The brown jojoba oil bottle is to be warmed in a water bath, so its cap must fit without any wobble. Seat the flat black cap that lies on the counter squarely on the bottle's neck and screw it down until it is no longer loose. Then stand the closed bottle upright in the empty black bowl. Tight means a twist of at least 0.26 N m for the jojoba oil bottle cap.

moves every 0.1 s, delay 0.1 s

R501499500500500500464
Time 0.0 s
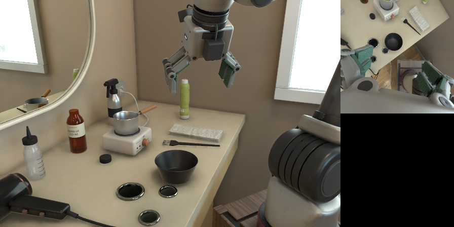C522 R516542397495590542597495524112

R498500503500499500500
R493502506499498500500
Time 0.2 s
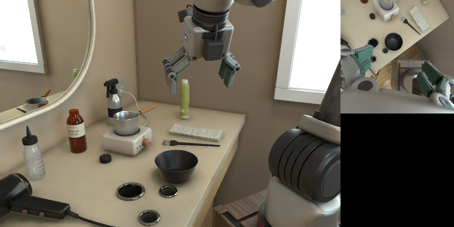C522 R515542397494590542597494525111

R485505512498495500500
R476509518497493499500
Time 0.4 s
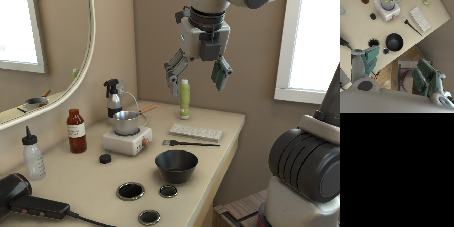C522 R512544399494591541596495527075

R467513525497490500500
R459516531497488500500
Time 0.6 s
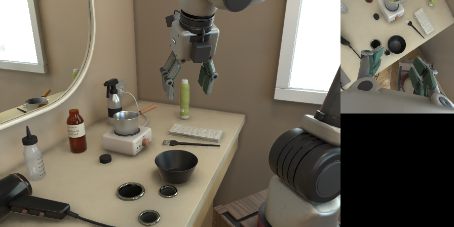C522 R506546404492592538594494533076

R455517535497487501500
R452518536497488502500
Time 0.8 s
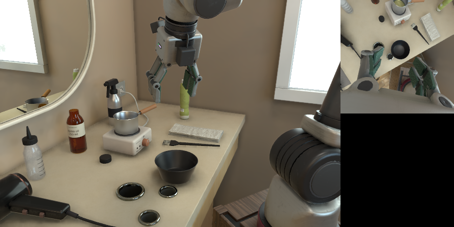C522 R499549409490593535592495539076

R452518536498488503500
R451519536500488503500
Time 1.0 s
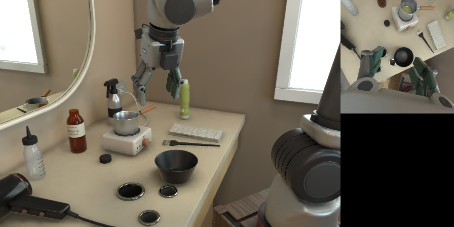C522 R489553416486594532588497547076

R452519537501488504500
R451519537501489504500
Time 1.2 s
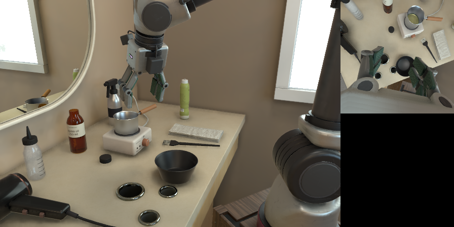C522 R477559426481594530583499555076

R452518537502490504500
R451518536502490504500
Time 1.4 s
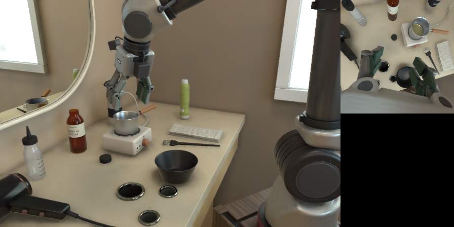C522 R467563433478593529579500561076

R452518536503490505500
R451518536504491505500
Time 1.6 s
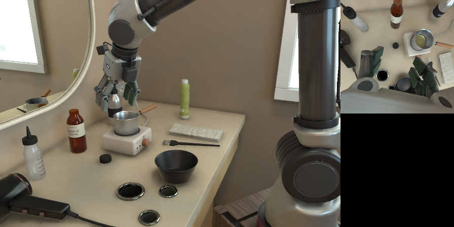C522 R460566439474593528576501565076

R452518536504491505500
R452518535505492505500
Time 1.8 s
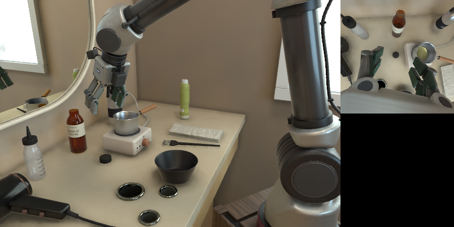C522 R450570446470591529572502569076

R457516532505493504500
R464513527504494504500
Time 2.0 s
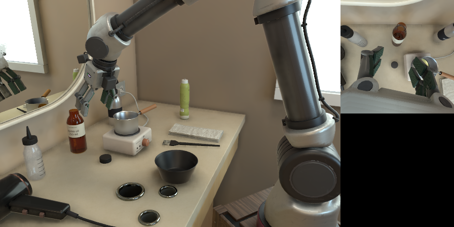C522 R441574453466589529568502573076

R473508520503496503500
R482505513503497503500
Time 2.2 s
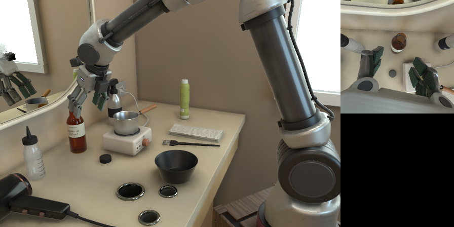C522 R433577460463588530565501576076

R490502506
hold
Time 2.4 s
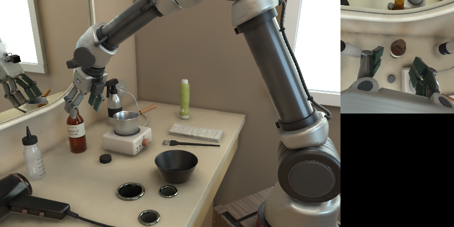C522 R431578461462587531564501577076

hold
hold
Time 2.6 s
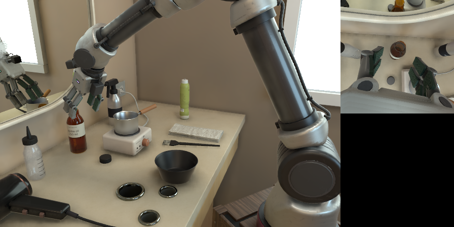C522 R430578461462587531564501577076

R501498500
hold
R500501501
R497506503
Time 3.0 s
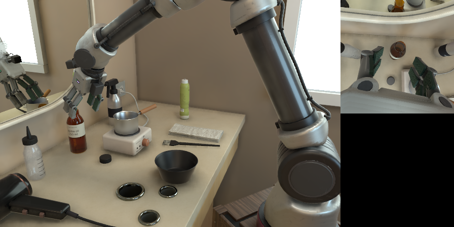C522 R430578462461587531564501577076

R493514506
R489522509501500500500
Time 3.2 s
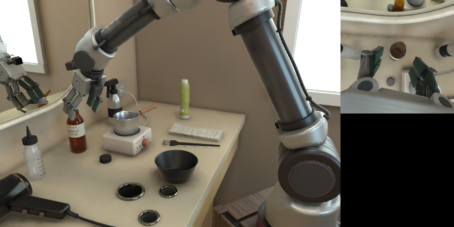C522 R429580463461587531564501577076

R487527511
R486530512
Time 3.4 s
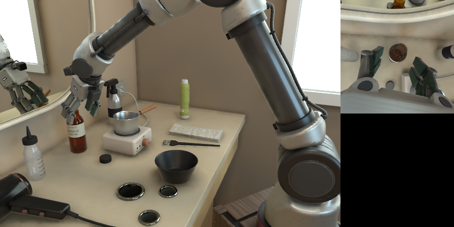C522 R426587465462587532564500577076

R488526511
R491522509
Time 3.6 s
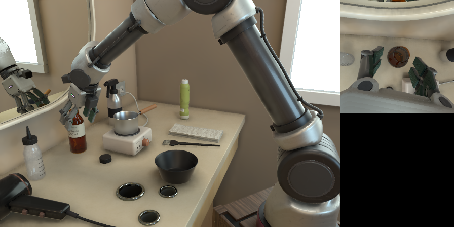C522 R423593468462587532564500577076

R493515506
R495512504
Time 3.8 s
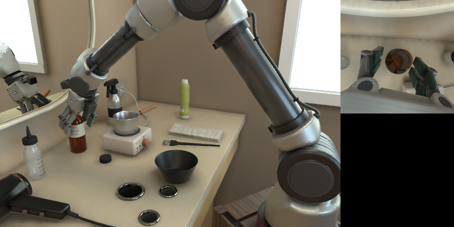C522 R421596469462587532564500577076

R497506503
R500502501
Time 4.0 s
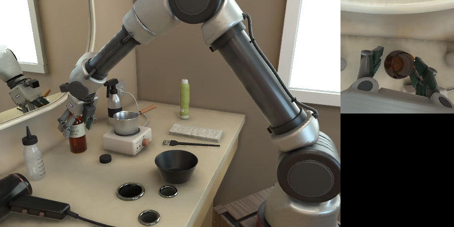C522 R420599470462587532564500577076

hold
hold
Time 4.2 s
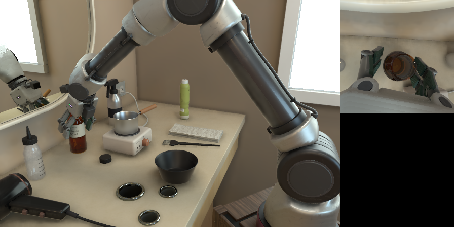C522 R420599470462587532564500577076

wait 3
R502497500
R502496499
R502496499
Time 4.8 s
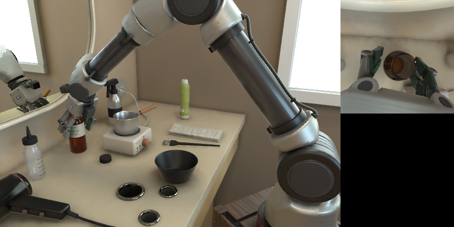C522 R420599470462587532564500577076

hold
hold
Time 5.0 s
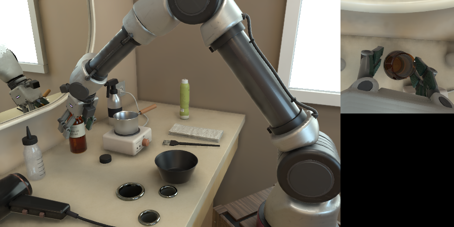C522 R420599470462587532564500577076

R502498500500500500460
R502498500500500500460
R501498500500500500460
hold
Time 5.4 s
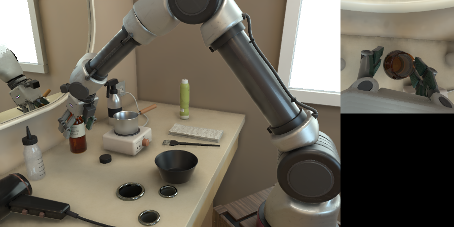C522 R420599470462587532564500577073

R501498499500500500460
R502498499500500500460
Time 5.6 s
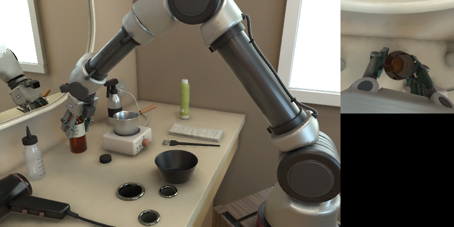C522 R420599470462587532564500577051

R502498500500500500490
R502498500500500500490
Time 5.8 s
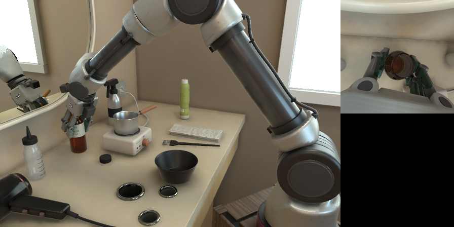C522 R420599470462587532564500577050

R502498500500500500490
hold
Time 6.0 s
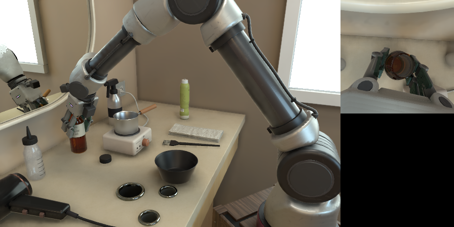C522 R420599470461587532564500577050

hold
R501498499
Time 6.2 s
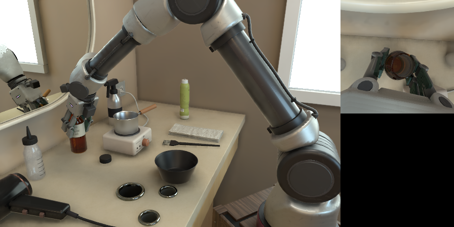C522 R420599470461587532564500577050

hold
hold
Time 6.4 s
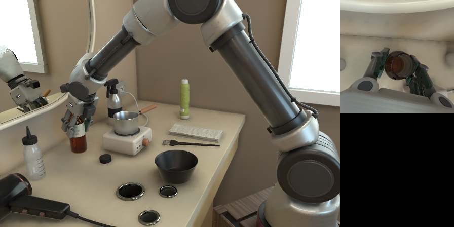C522 R420599470462587532564500577050

R502490499
R503482495
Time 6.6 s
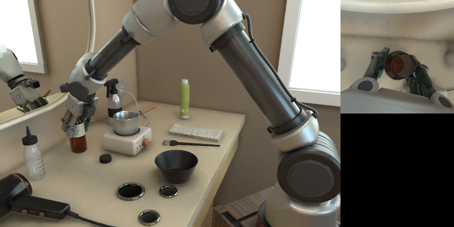C522 R420598470462587532564500577050

R506479480
R511484462
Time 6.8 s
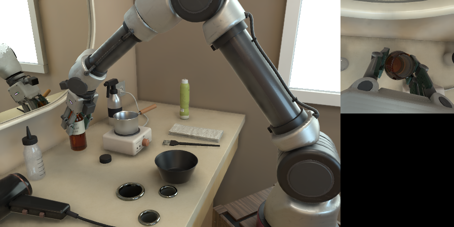C522 R421594467462587532564500577050

R514491450
R516495445
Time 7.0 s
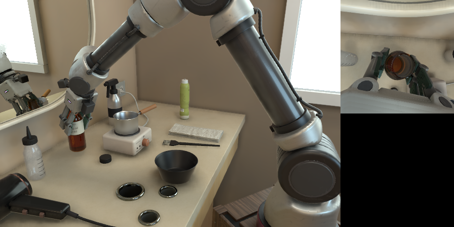C522 R423592457462587532564500577050

R516498443
R516498443
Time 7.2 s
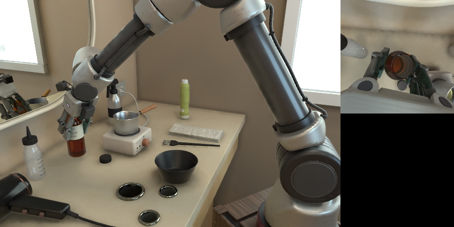C522 R426592446462587532564499577050

R516499445499500500500
R514501450
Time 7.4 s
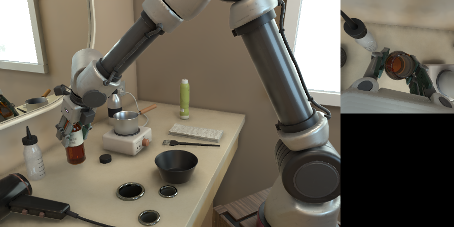C522 R429592435462587532564499577050

R510508465
R506515482
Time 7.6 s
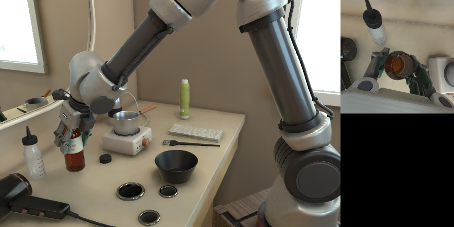C522 R431593427462587532564500577050

R503516495
R502511499
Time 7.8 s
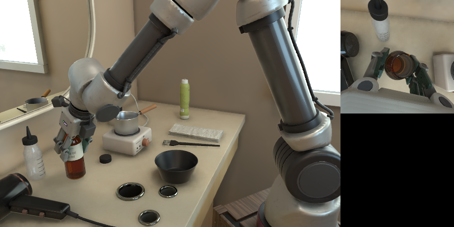C522 R431597426462587532564500577050

R502505499
hold
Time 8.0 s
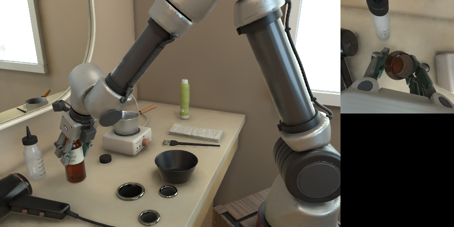C522 R432599426462587532564500577050

hold
hold
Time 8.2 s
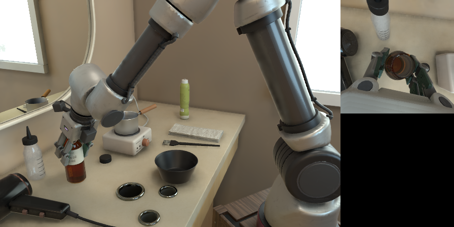C522 R432599425462587532564500577050

R501500499499500500526
hold
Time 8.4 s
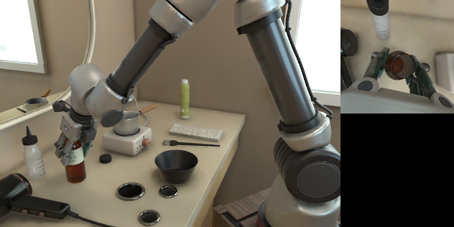C522 R432599425462587532564500577050

hold
R501500499500500500500
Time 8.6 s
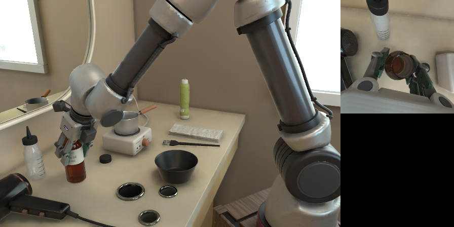C522 R432599425462587532564500577050

hold
R501499500
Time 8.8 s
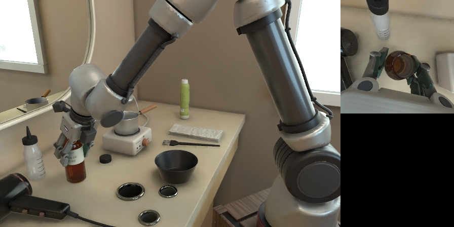C522 R432599425462587532564500577064

hold
hold
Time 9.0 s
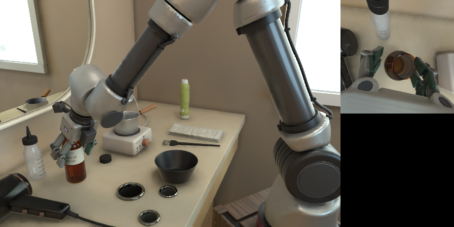C522 R432599425462587532564500577076

hold
hold
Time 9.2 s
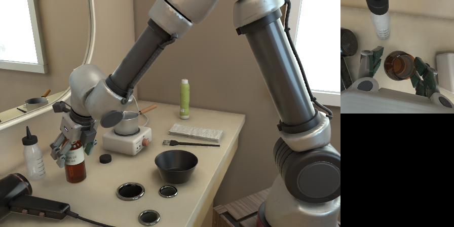C522 R432599425462587532564500577076

R504492498
R507484495
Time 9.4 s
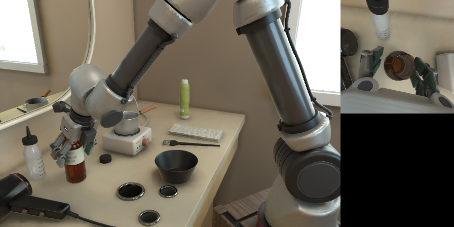C522 R432599425462587532564500577076

R512473491
R515465489
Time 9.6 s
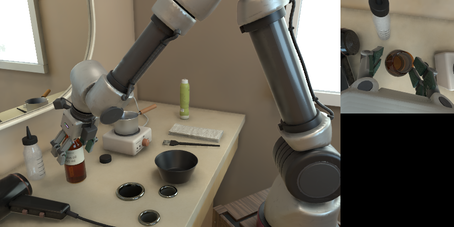C522 R433596424462587532564500577076

R519457489498502500500
R520456495495507499500
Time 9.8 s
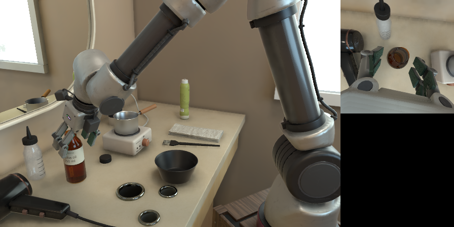C522 R437586422462587531565501576076

R520465515486519496500
R517477534478530493500
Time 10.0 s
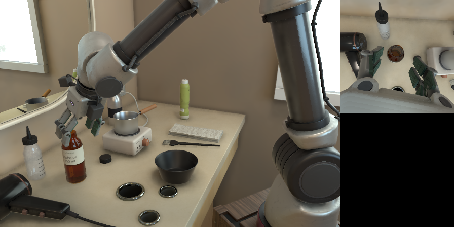C522 R440580422464588530569503573076

R514486546475537491500
R513488547476539490500
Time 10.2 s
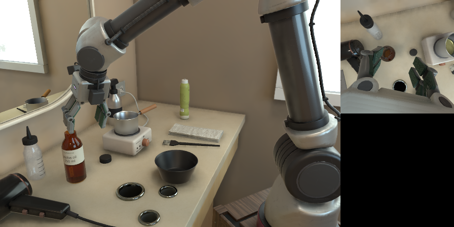C522 R443576430474594522583511554076

R512490545480538488500
R511491541483535488500
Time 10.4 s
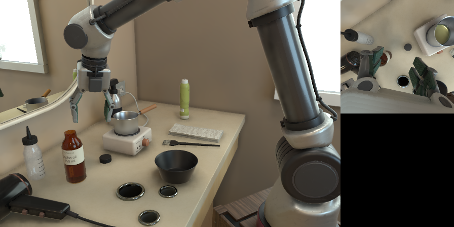C522 R445574439485598511595512528076

R508494531489527489500
R507495521493518492500
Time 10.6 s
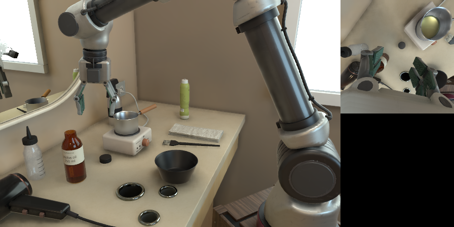C522 R447572448496600502600504501076

R504497510497509496500
hold
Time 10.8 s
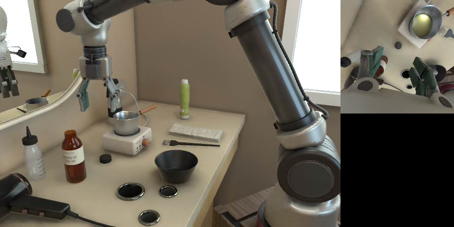C522 R448572450499600499600500494076

hold
hold
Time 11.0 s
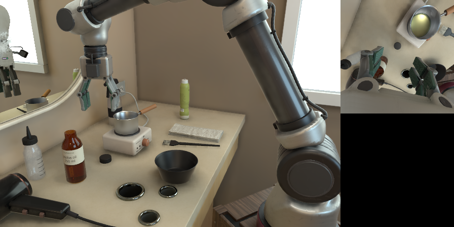C522 R448572450500600499600500493076

R502506500500501500477
R501516500500502500500
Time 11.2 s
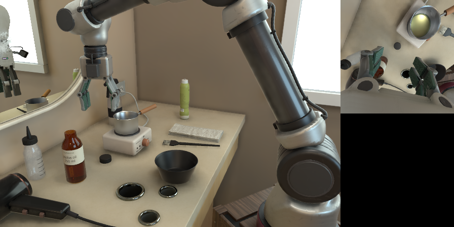C522 R448573450500600499600500493076

R501531501501503500500
R501542501501504500500
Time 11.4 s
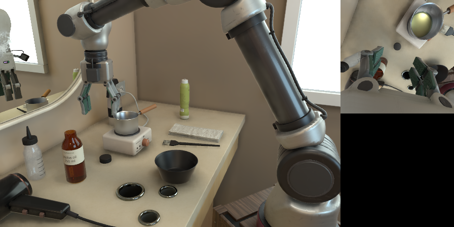C522 R448577451500600499600500492076

R502551501
R501553500
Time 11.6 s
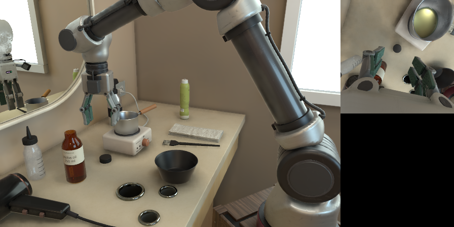C522 R448586451500600500599500489063

R502551500
R501545499
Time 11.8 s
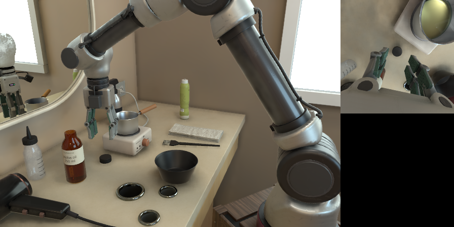C522 R448600451500600500599500488053

R502535499
R501526499
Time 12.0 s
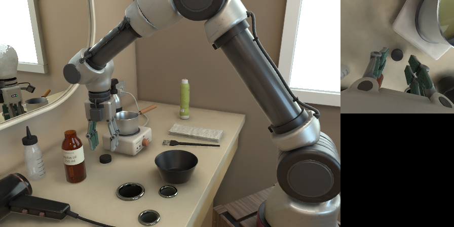C522 R448607451500600500599500488053

R502518500
R501514500500500500500
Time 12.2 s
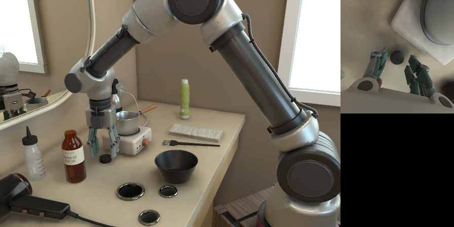C522 R448613451500600500599500488053

R501507500
hold
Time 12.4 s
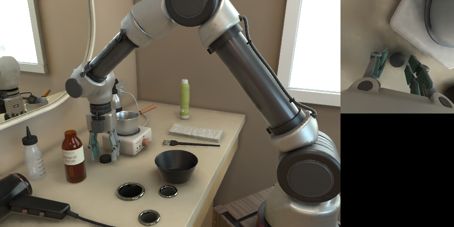C522 R448615451500600500599500488053

R502498499
hold
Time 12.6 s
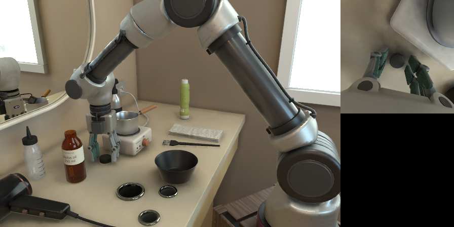C522 R448615451500600500599500488053

hold
R501498500500500500460
R501498500500500500460
R501498500500500500460
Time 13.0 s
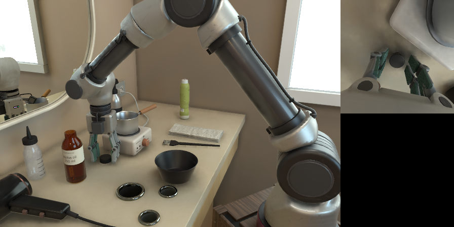C522 R448615451500600500599500488053

hold
R501498500500500500460
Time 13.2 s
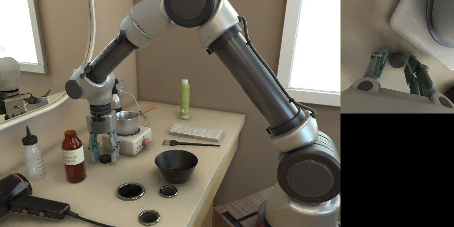C522 R448615451500600500599500488046

R501499500500500500490
R502498499500500500490
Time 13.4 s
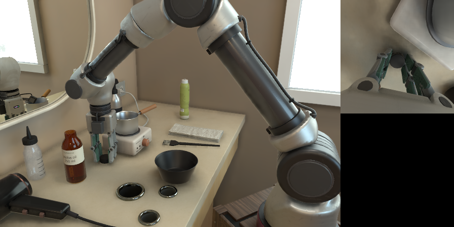C522 R448615451500600500599499488035

R502498499500500500490
hold
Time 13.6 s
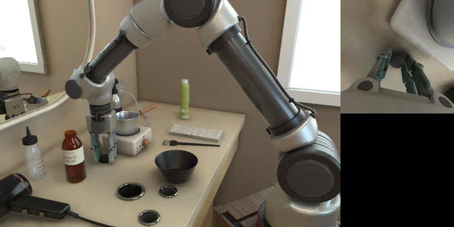C522 R448615451501600500599499488035

hold
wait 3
R501491500
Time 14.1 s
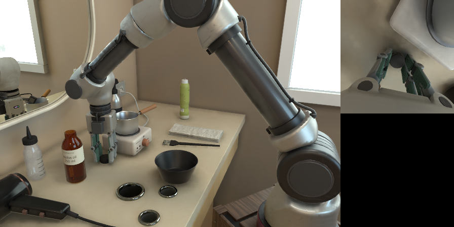C522 R448615451501600500599499488035

R501481500500499501500
R502466500500494501500
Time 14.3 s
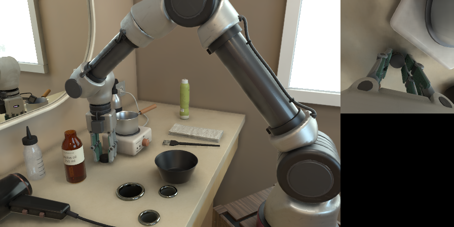C522 R448612451500600500599500489035

R502455499500488500500
R501447499500480499500
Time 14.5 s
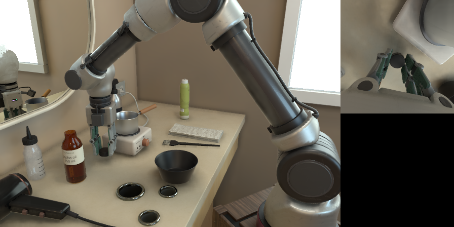C522 R448606451500600500600500494035

R501444499500475499500
R501442500500472500500
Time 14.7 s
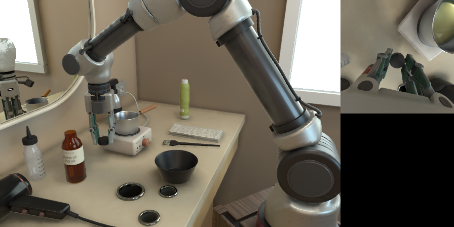C522 R448593451500600500599500513035

R501443498500471500500
R496449490500467500500
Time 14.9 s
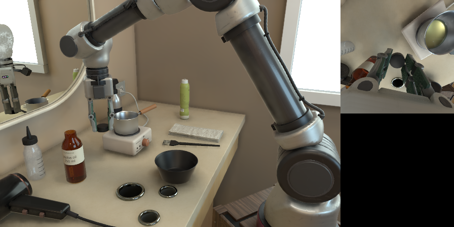C522 R448584451500600500596500528035

R488457479500465500500
R480475465500465500500
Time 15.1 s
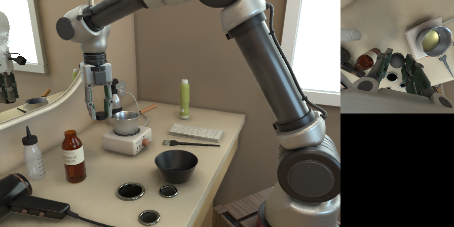C522 R446573447500600500584500554035

R475491457499469500500
R474502455499472500500
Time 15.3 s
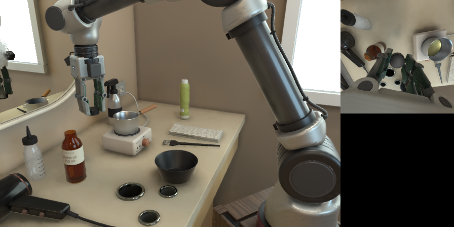C522 R442571441500600500573500568035

R476503459499476500500
R483503469500482500500
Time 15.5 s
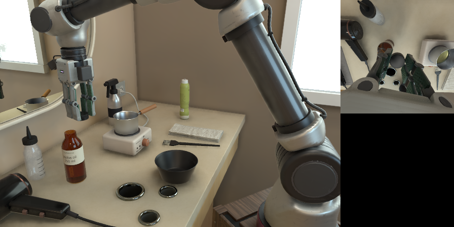C522 R436571433500600500559500581035

R489501479500488501500
R496500490499494501500
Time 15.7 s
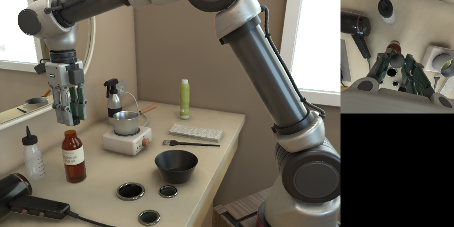C522 R433572427501600500550500587035

hold
hold
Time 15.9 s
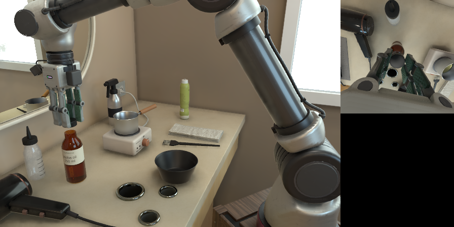C522 R432572425500600499546501589035

R501498500500500500500
hold
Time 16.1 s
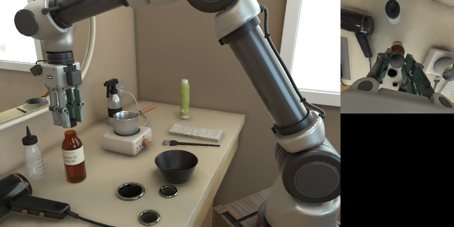C522 R432573425500600499546501589035

hold
R502503499
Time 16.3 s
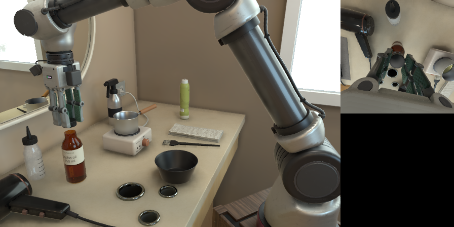C522 R432573425500600499546501589035

R502508498
R502510498
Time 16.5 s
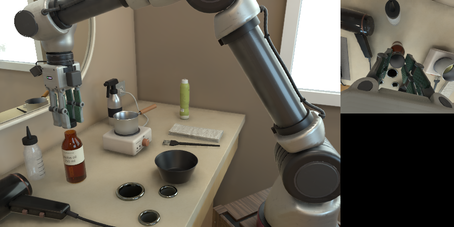C522 R432574425500600499546501589035

R502509499
R502508500
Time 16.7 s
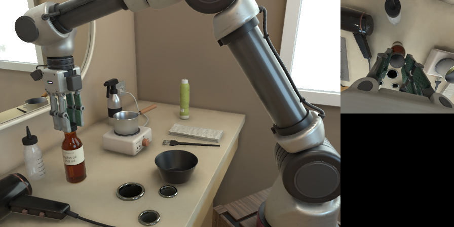C522 R432576425500600499546501589035

R502508500
R502508500
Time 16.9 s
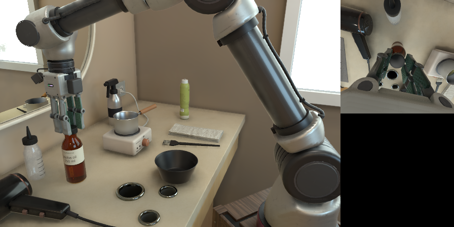C522 R432578425500600499546501589035

R501507499
hold
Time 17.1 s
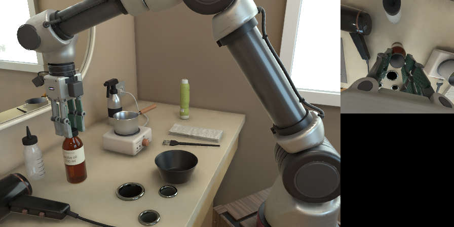C522 R432580425500600499546501589035

R501503500
hold
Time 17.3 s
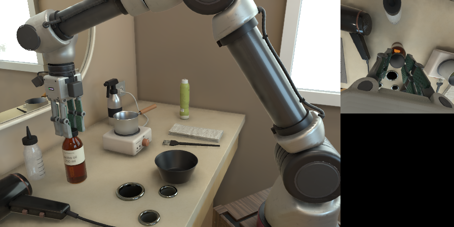C522 R432580425500600499546500589035

hold
hold
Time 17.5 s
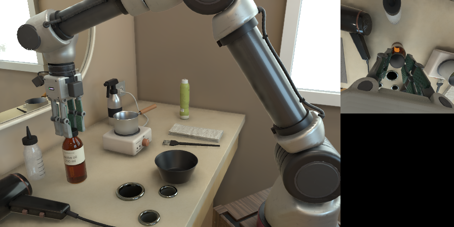C522 R432580425500600499546501589035

R501504500501506500500
R501504500501514500500
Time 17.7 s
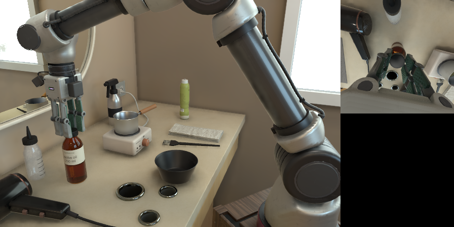C522 R432580425500600499549501587035

R501504500500526500500
R501505500500535501500
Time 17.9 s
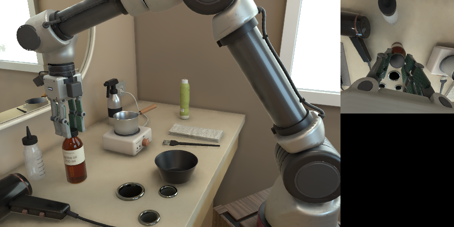C522 R432580425500600499557500582035

R501505500500545501500
R501506500500551500500
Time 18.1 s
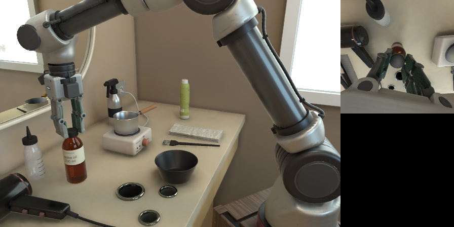C522 R432580425500600499582500558035

R501507500500555500500
R501507500500556500500
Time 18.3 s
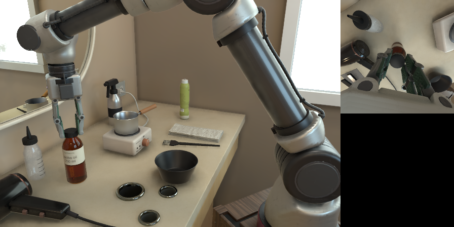C522 R432580425500600499594500533035

R501508500500556501500
R501508501500556501500
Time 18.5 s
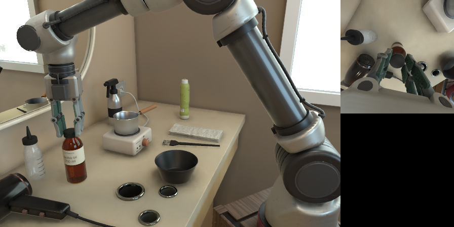C522 R432580425500600500599500486035

R501509501500556500500
R501510501500556500500
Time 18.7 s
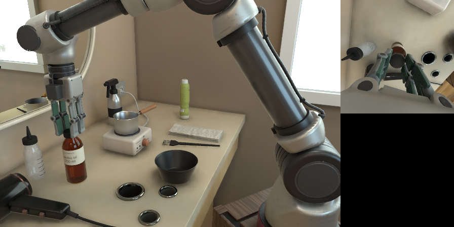C522 R432580425500600500591499459035

R501511501500556501500
R501512501500555501500
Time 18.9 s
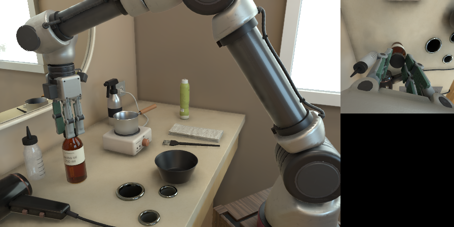C522 R432580425500600499569499428035

R501513501500555500500
R501514501501556500500
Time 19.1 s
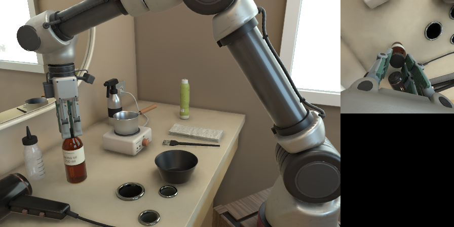C522 R432580425500600499538499407035

R501515501501556500500
R501516501500556500500
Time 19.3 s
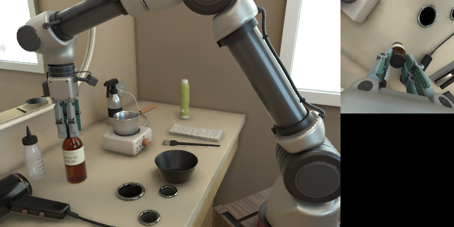C522 R432580425500600499491499400035

R501517501500556500500
R501518500501556500500
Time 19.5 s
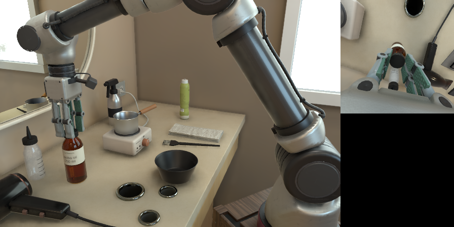C522 R432580425500600499463499407035

R501519500501556500500
R501520500500556500500
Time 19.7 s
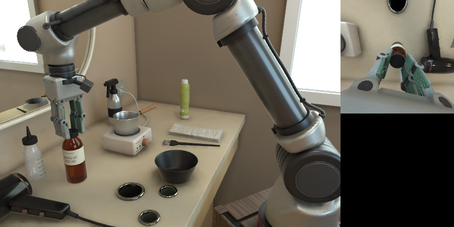C522 R432580425500600500425500434035

R501521500500556500500
R501521501500556500500
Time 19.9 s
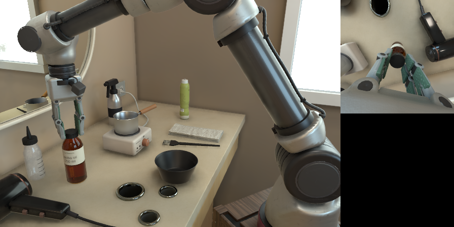C522 R432580425500600500406500467035

R501521500499556500500
R501521500499556500500
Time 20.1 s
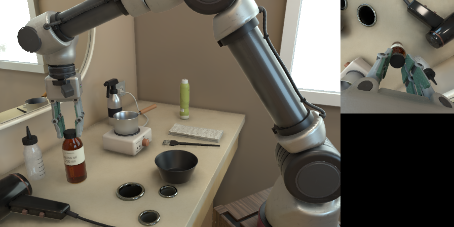C522 R432580425500600500400500505035

R501521500499555500500
R501521500499554500500
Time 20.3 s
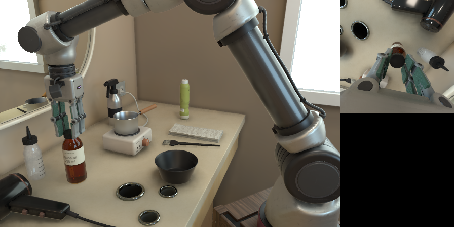C522 R432580425500600500405500533035

R501521500499549500500
R501521500499542499500
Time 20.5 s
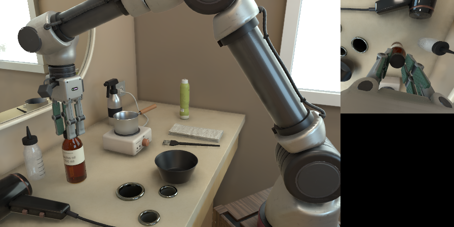C522 R432581425499600500422499563035

R502521500499532499500
R502520500499522499500
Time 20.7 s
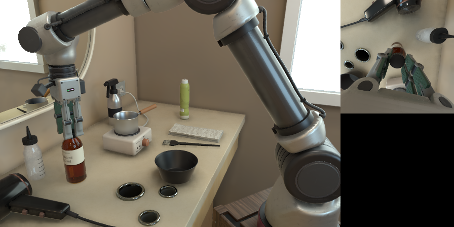C522 R432581425499600500445499583035

R502520500499512499500
hold
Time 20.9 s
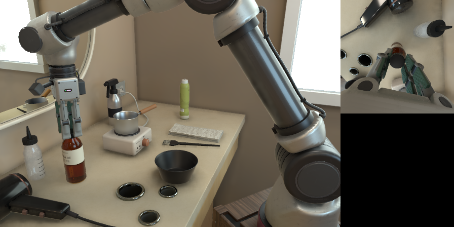C522 R432581425498600500452499588035

R502520499500503498500
hold
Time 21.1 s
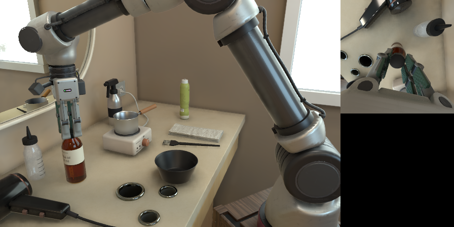C522 R432581425498600500452500588035

hold
hold
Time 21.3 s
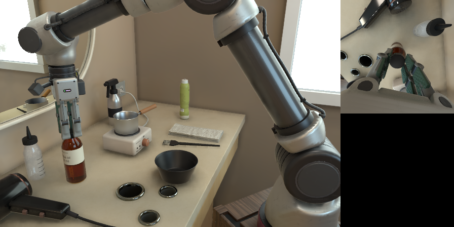C522 R432581425499600500452499588035

R502512499
R503502499
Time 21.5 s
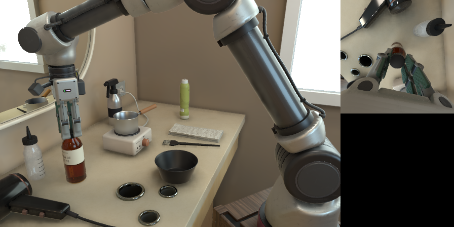C522 R432581425499600500453499588035

R503487499
R503470500
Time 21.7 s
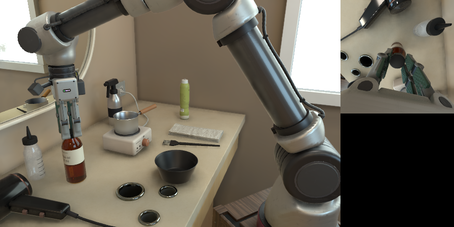C522 R432581425499600500454500589035

R506452500
R513447500
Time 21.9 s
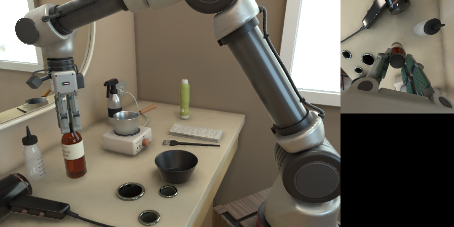C522 R433571425500600500454500589035

R529456500
R544472501
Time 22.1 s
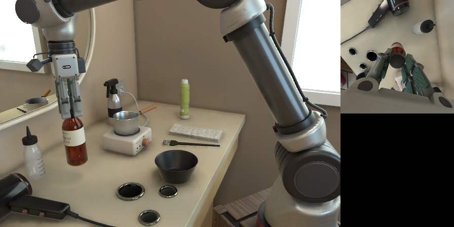C522 R437562425500600500454500589035

R555488502
R559497502500499500500
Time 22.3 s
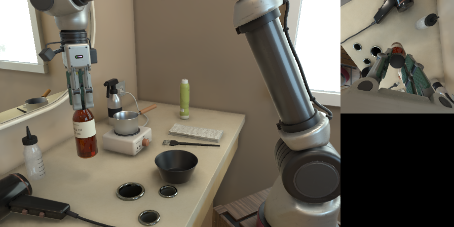C522 R447560425499600500454500589035

R560501502
R560501502
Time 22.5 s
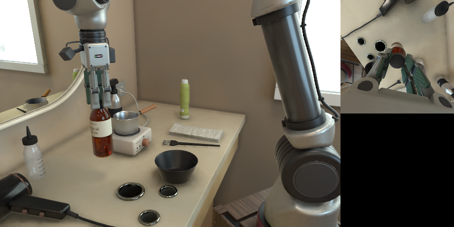C522 R456560426499600500453500588035

R559501502
R560501502500500500500
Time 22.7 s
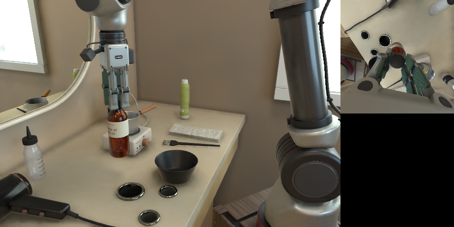C522 R468561426499600500453500588035

R560501501
R560501502
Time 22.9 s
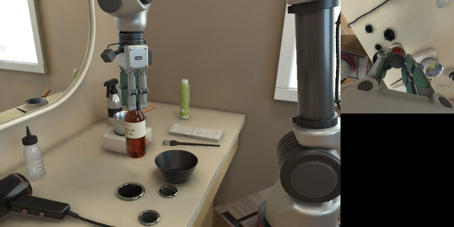C522 R482561427498600499453500588035

R556500502501499500500
R551500502
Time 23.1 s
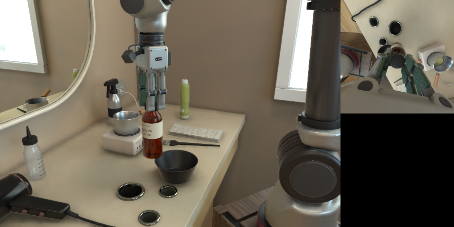C522 R491562427498600500453500588035

R540500501
R527500500
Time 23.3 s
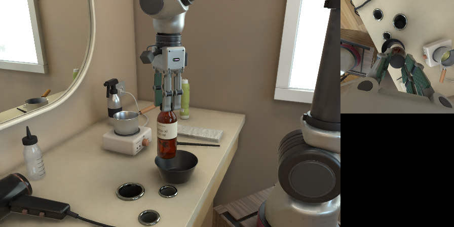C522 R502562427497600500452499588035

R513499500
R505498500
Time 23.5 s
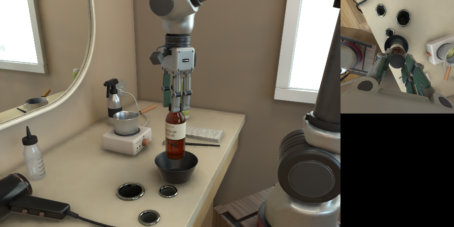C522 R505562427498600500452499588035

hold
hold
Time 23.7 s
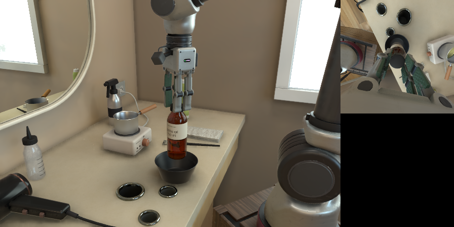C522 R505562427498600500452499588035

R501504500
R502511501
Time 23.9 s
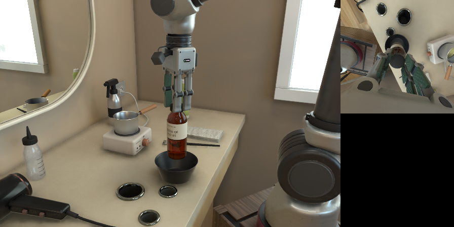C522 R505563427498600500452499588035

R502522501
R502528500500500500500
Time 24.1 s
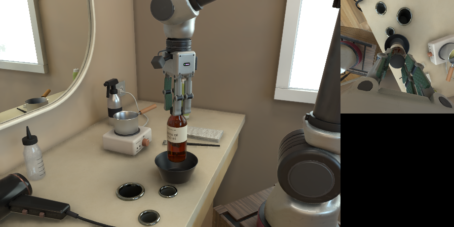C522 R505566427498600500452499588035

R501527500
R501522500
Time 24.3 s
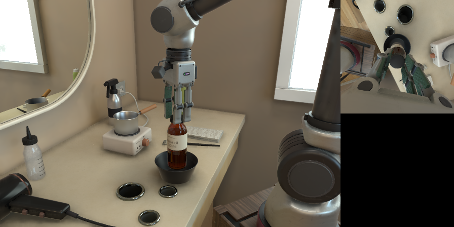C522 R505572427499600500453499588035

R502514500
R502509499
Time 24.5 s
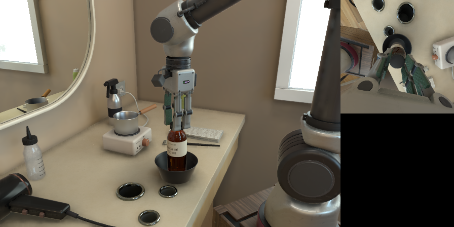C522 R505577428499600500453499588035

R502506499
R501505500
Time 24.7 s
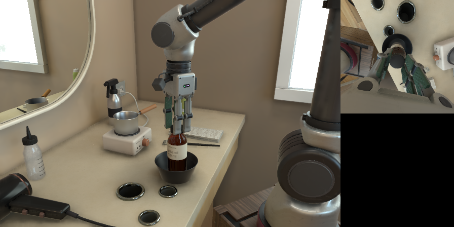C522 R505579427499600500453499588035

hold
R502502500
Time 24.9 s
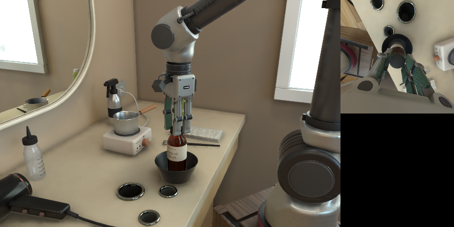C522 R505579427499600500453499588035

hold
hold
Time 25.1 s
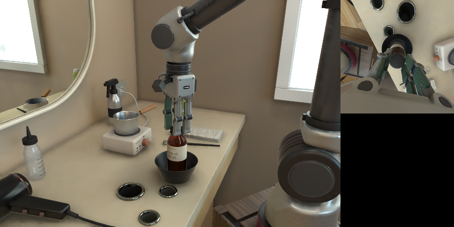C522 R505579427498600500453499588035

R502502500500500500530
hold
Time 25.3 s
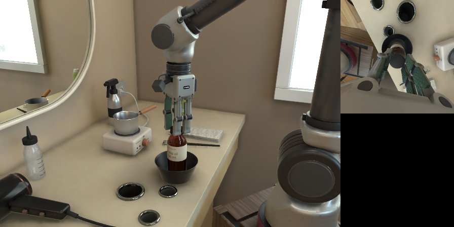C522 R505579427499600500453499588035

hold
hold
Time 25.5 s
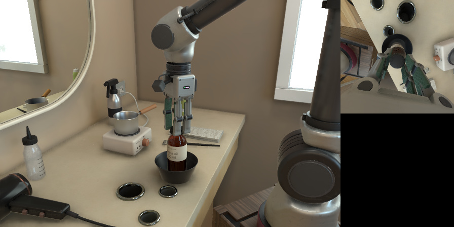C522 R505580427499600500453499588041

hold
hold
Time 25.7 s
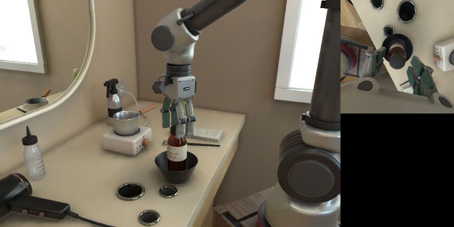C522 R505580427499600500453499588065

hold
hold
R501491500
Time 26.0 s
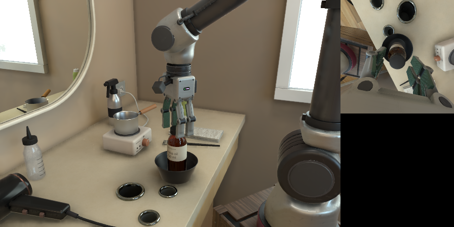C522 R505580427499600500453499588065

R502483499
R504472498502500504500
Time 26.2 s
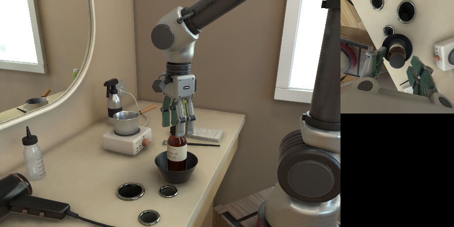C522 R505577427499600500453499588065

R506467496505500508500
R510468495508500512500
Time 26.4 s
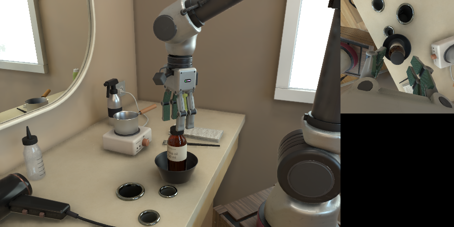C522 R506573427495600502453496588065

R511474494509500514500
R512479493510500515500
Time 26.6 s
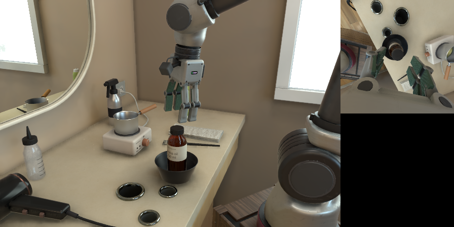C522 R508566426484598510454484587065

R511481493510500515500
R511483494509500515500
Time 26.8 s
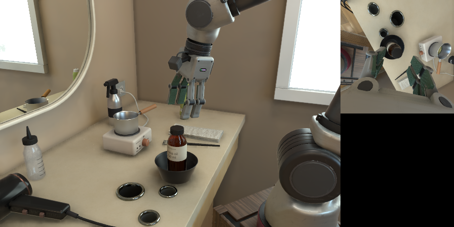C522 R510563425477596515455476586065

R510484495508500513500
R508488496506500510500
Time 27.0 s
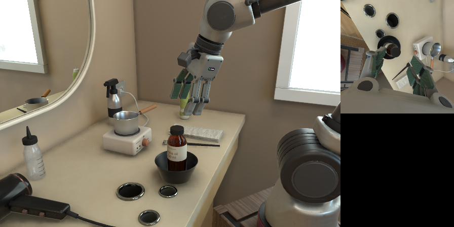C522 R511560423467592521458466584065

R505491497504500506500
R503495499502500503500
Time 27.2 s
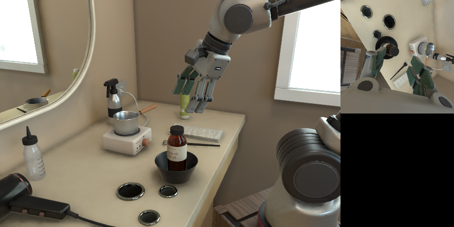C522 R513558423462589524460460583065

hold
hold
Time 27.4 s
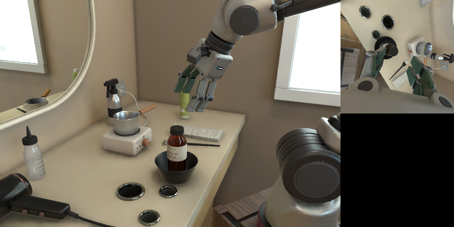C522 R513557422461588526461459582065

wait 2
R501499501
R501500501
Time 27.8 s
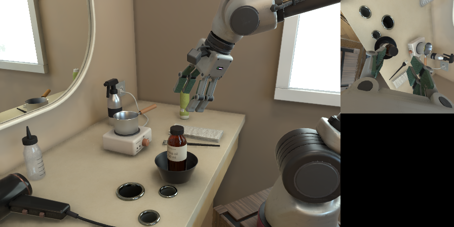C522 R513557422461588525461459582065

hold
hold
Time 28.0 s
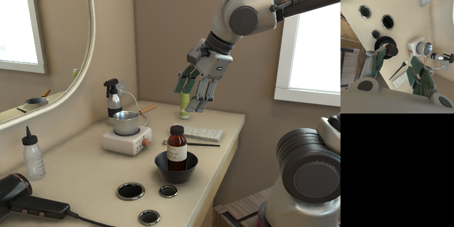C522 R513558423461588525461459582065

hold
hold
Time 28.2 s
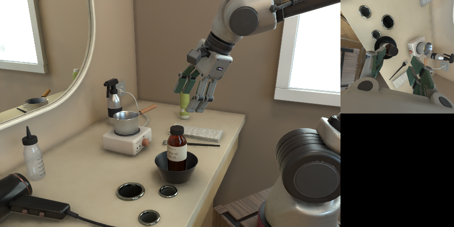C522 R513558423461588525461459582065

hold
hold
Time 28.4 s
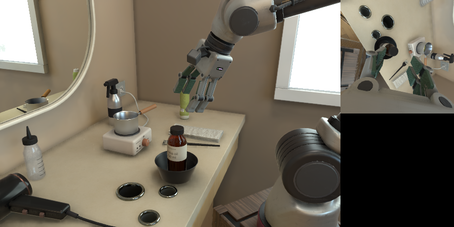C522 R513558423461588525461459582065

hold
hold
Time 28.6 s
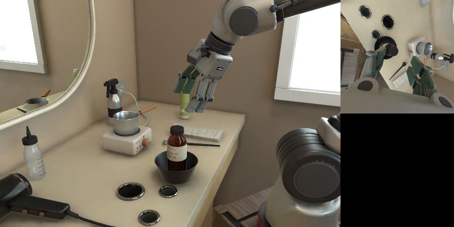C522 R513558423461588525461459582065

hold
hold
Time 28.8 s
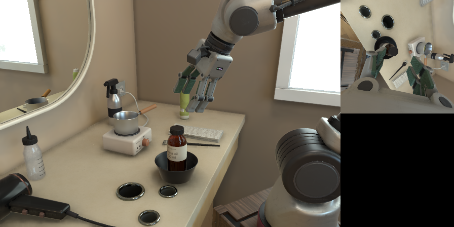C522 R513558423461588525461459582065

done
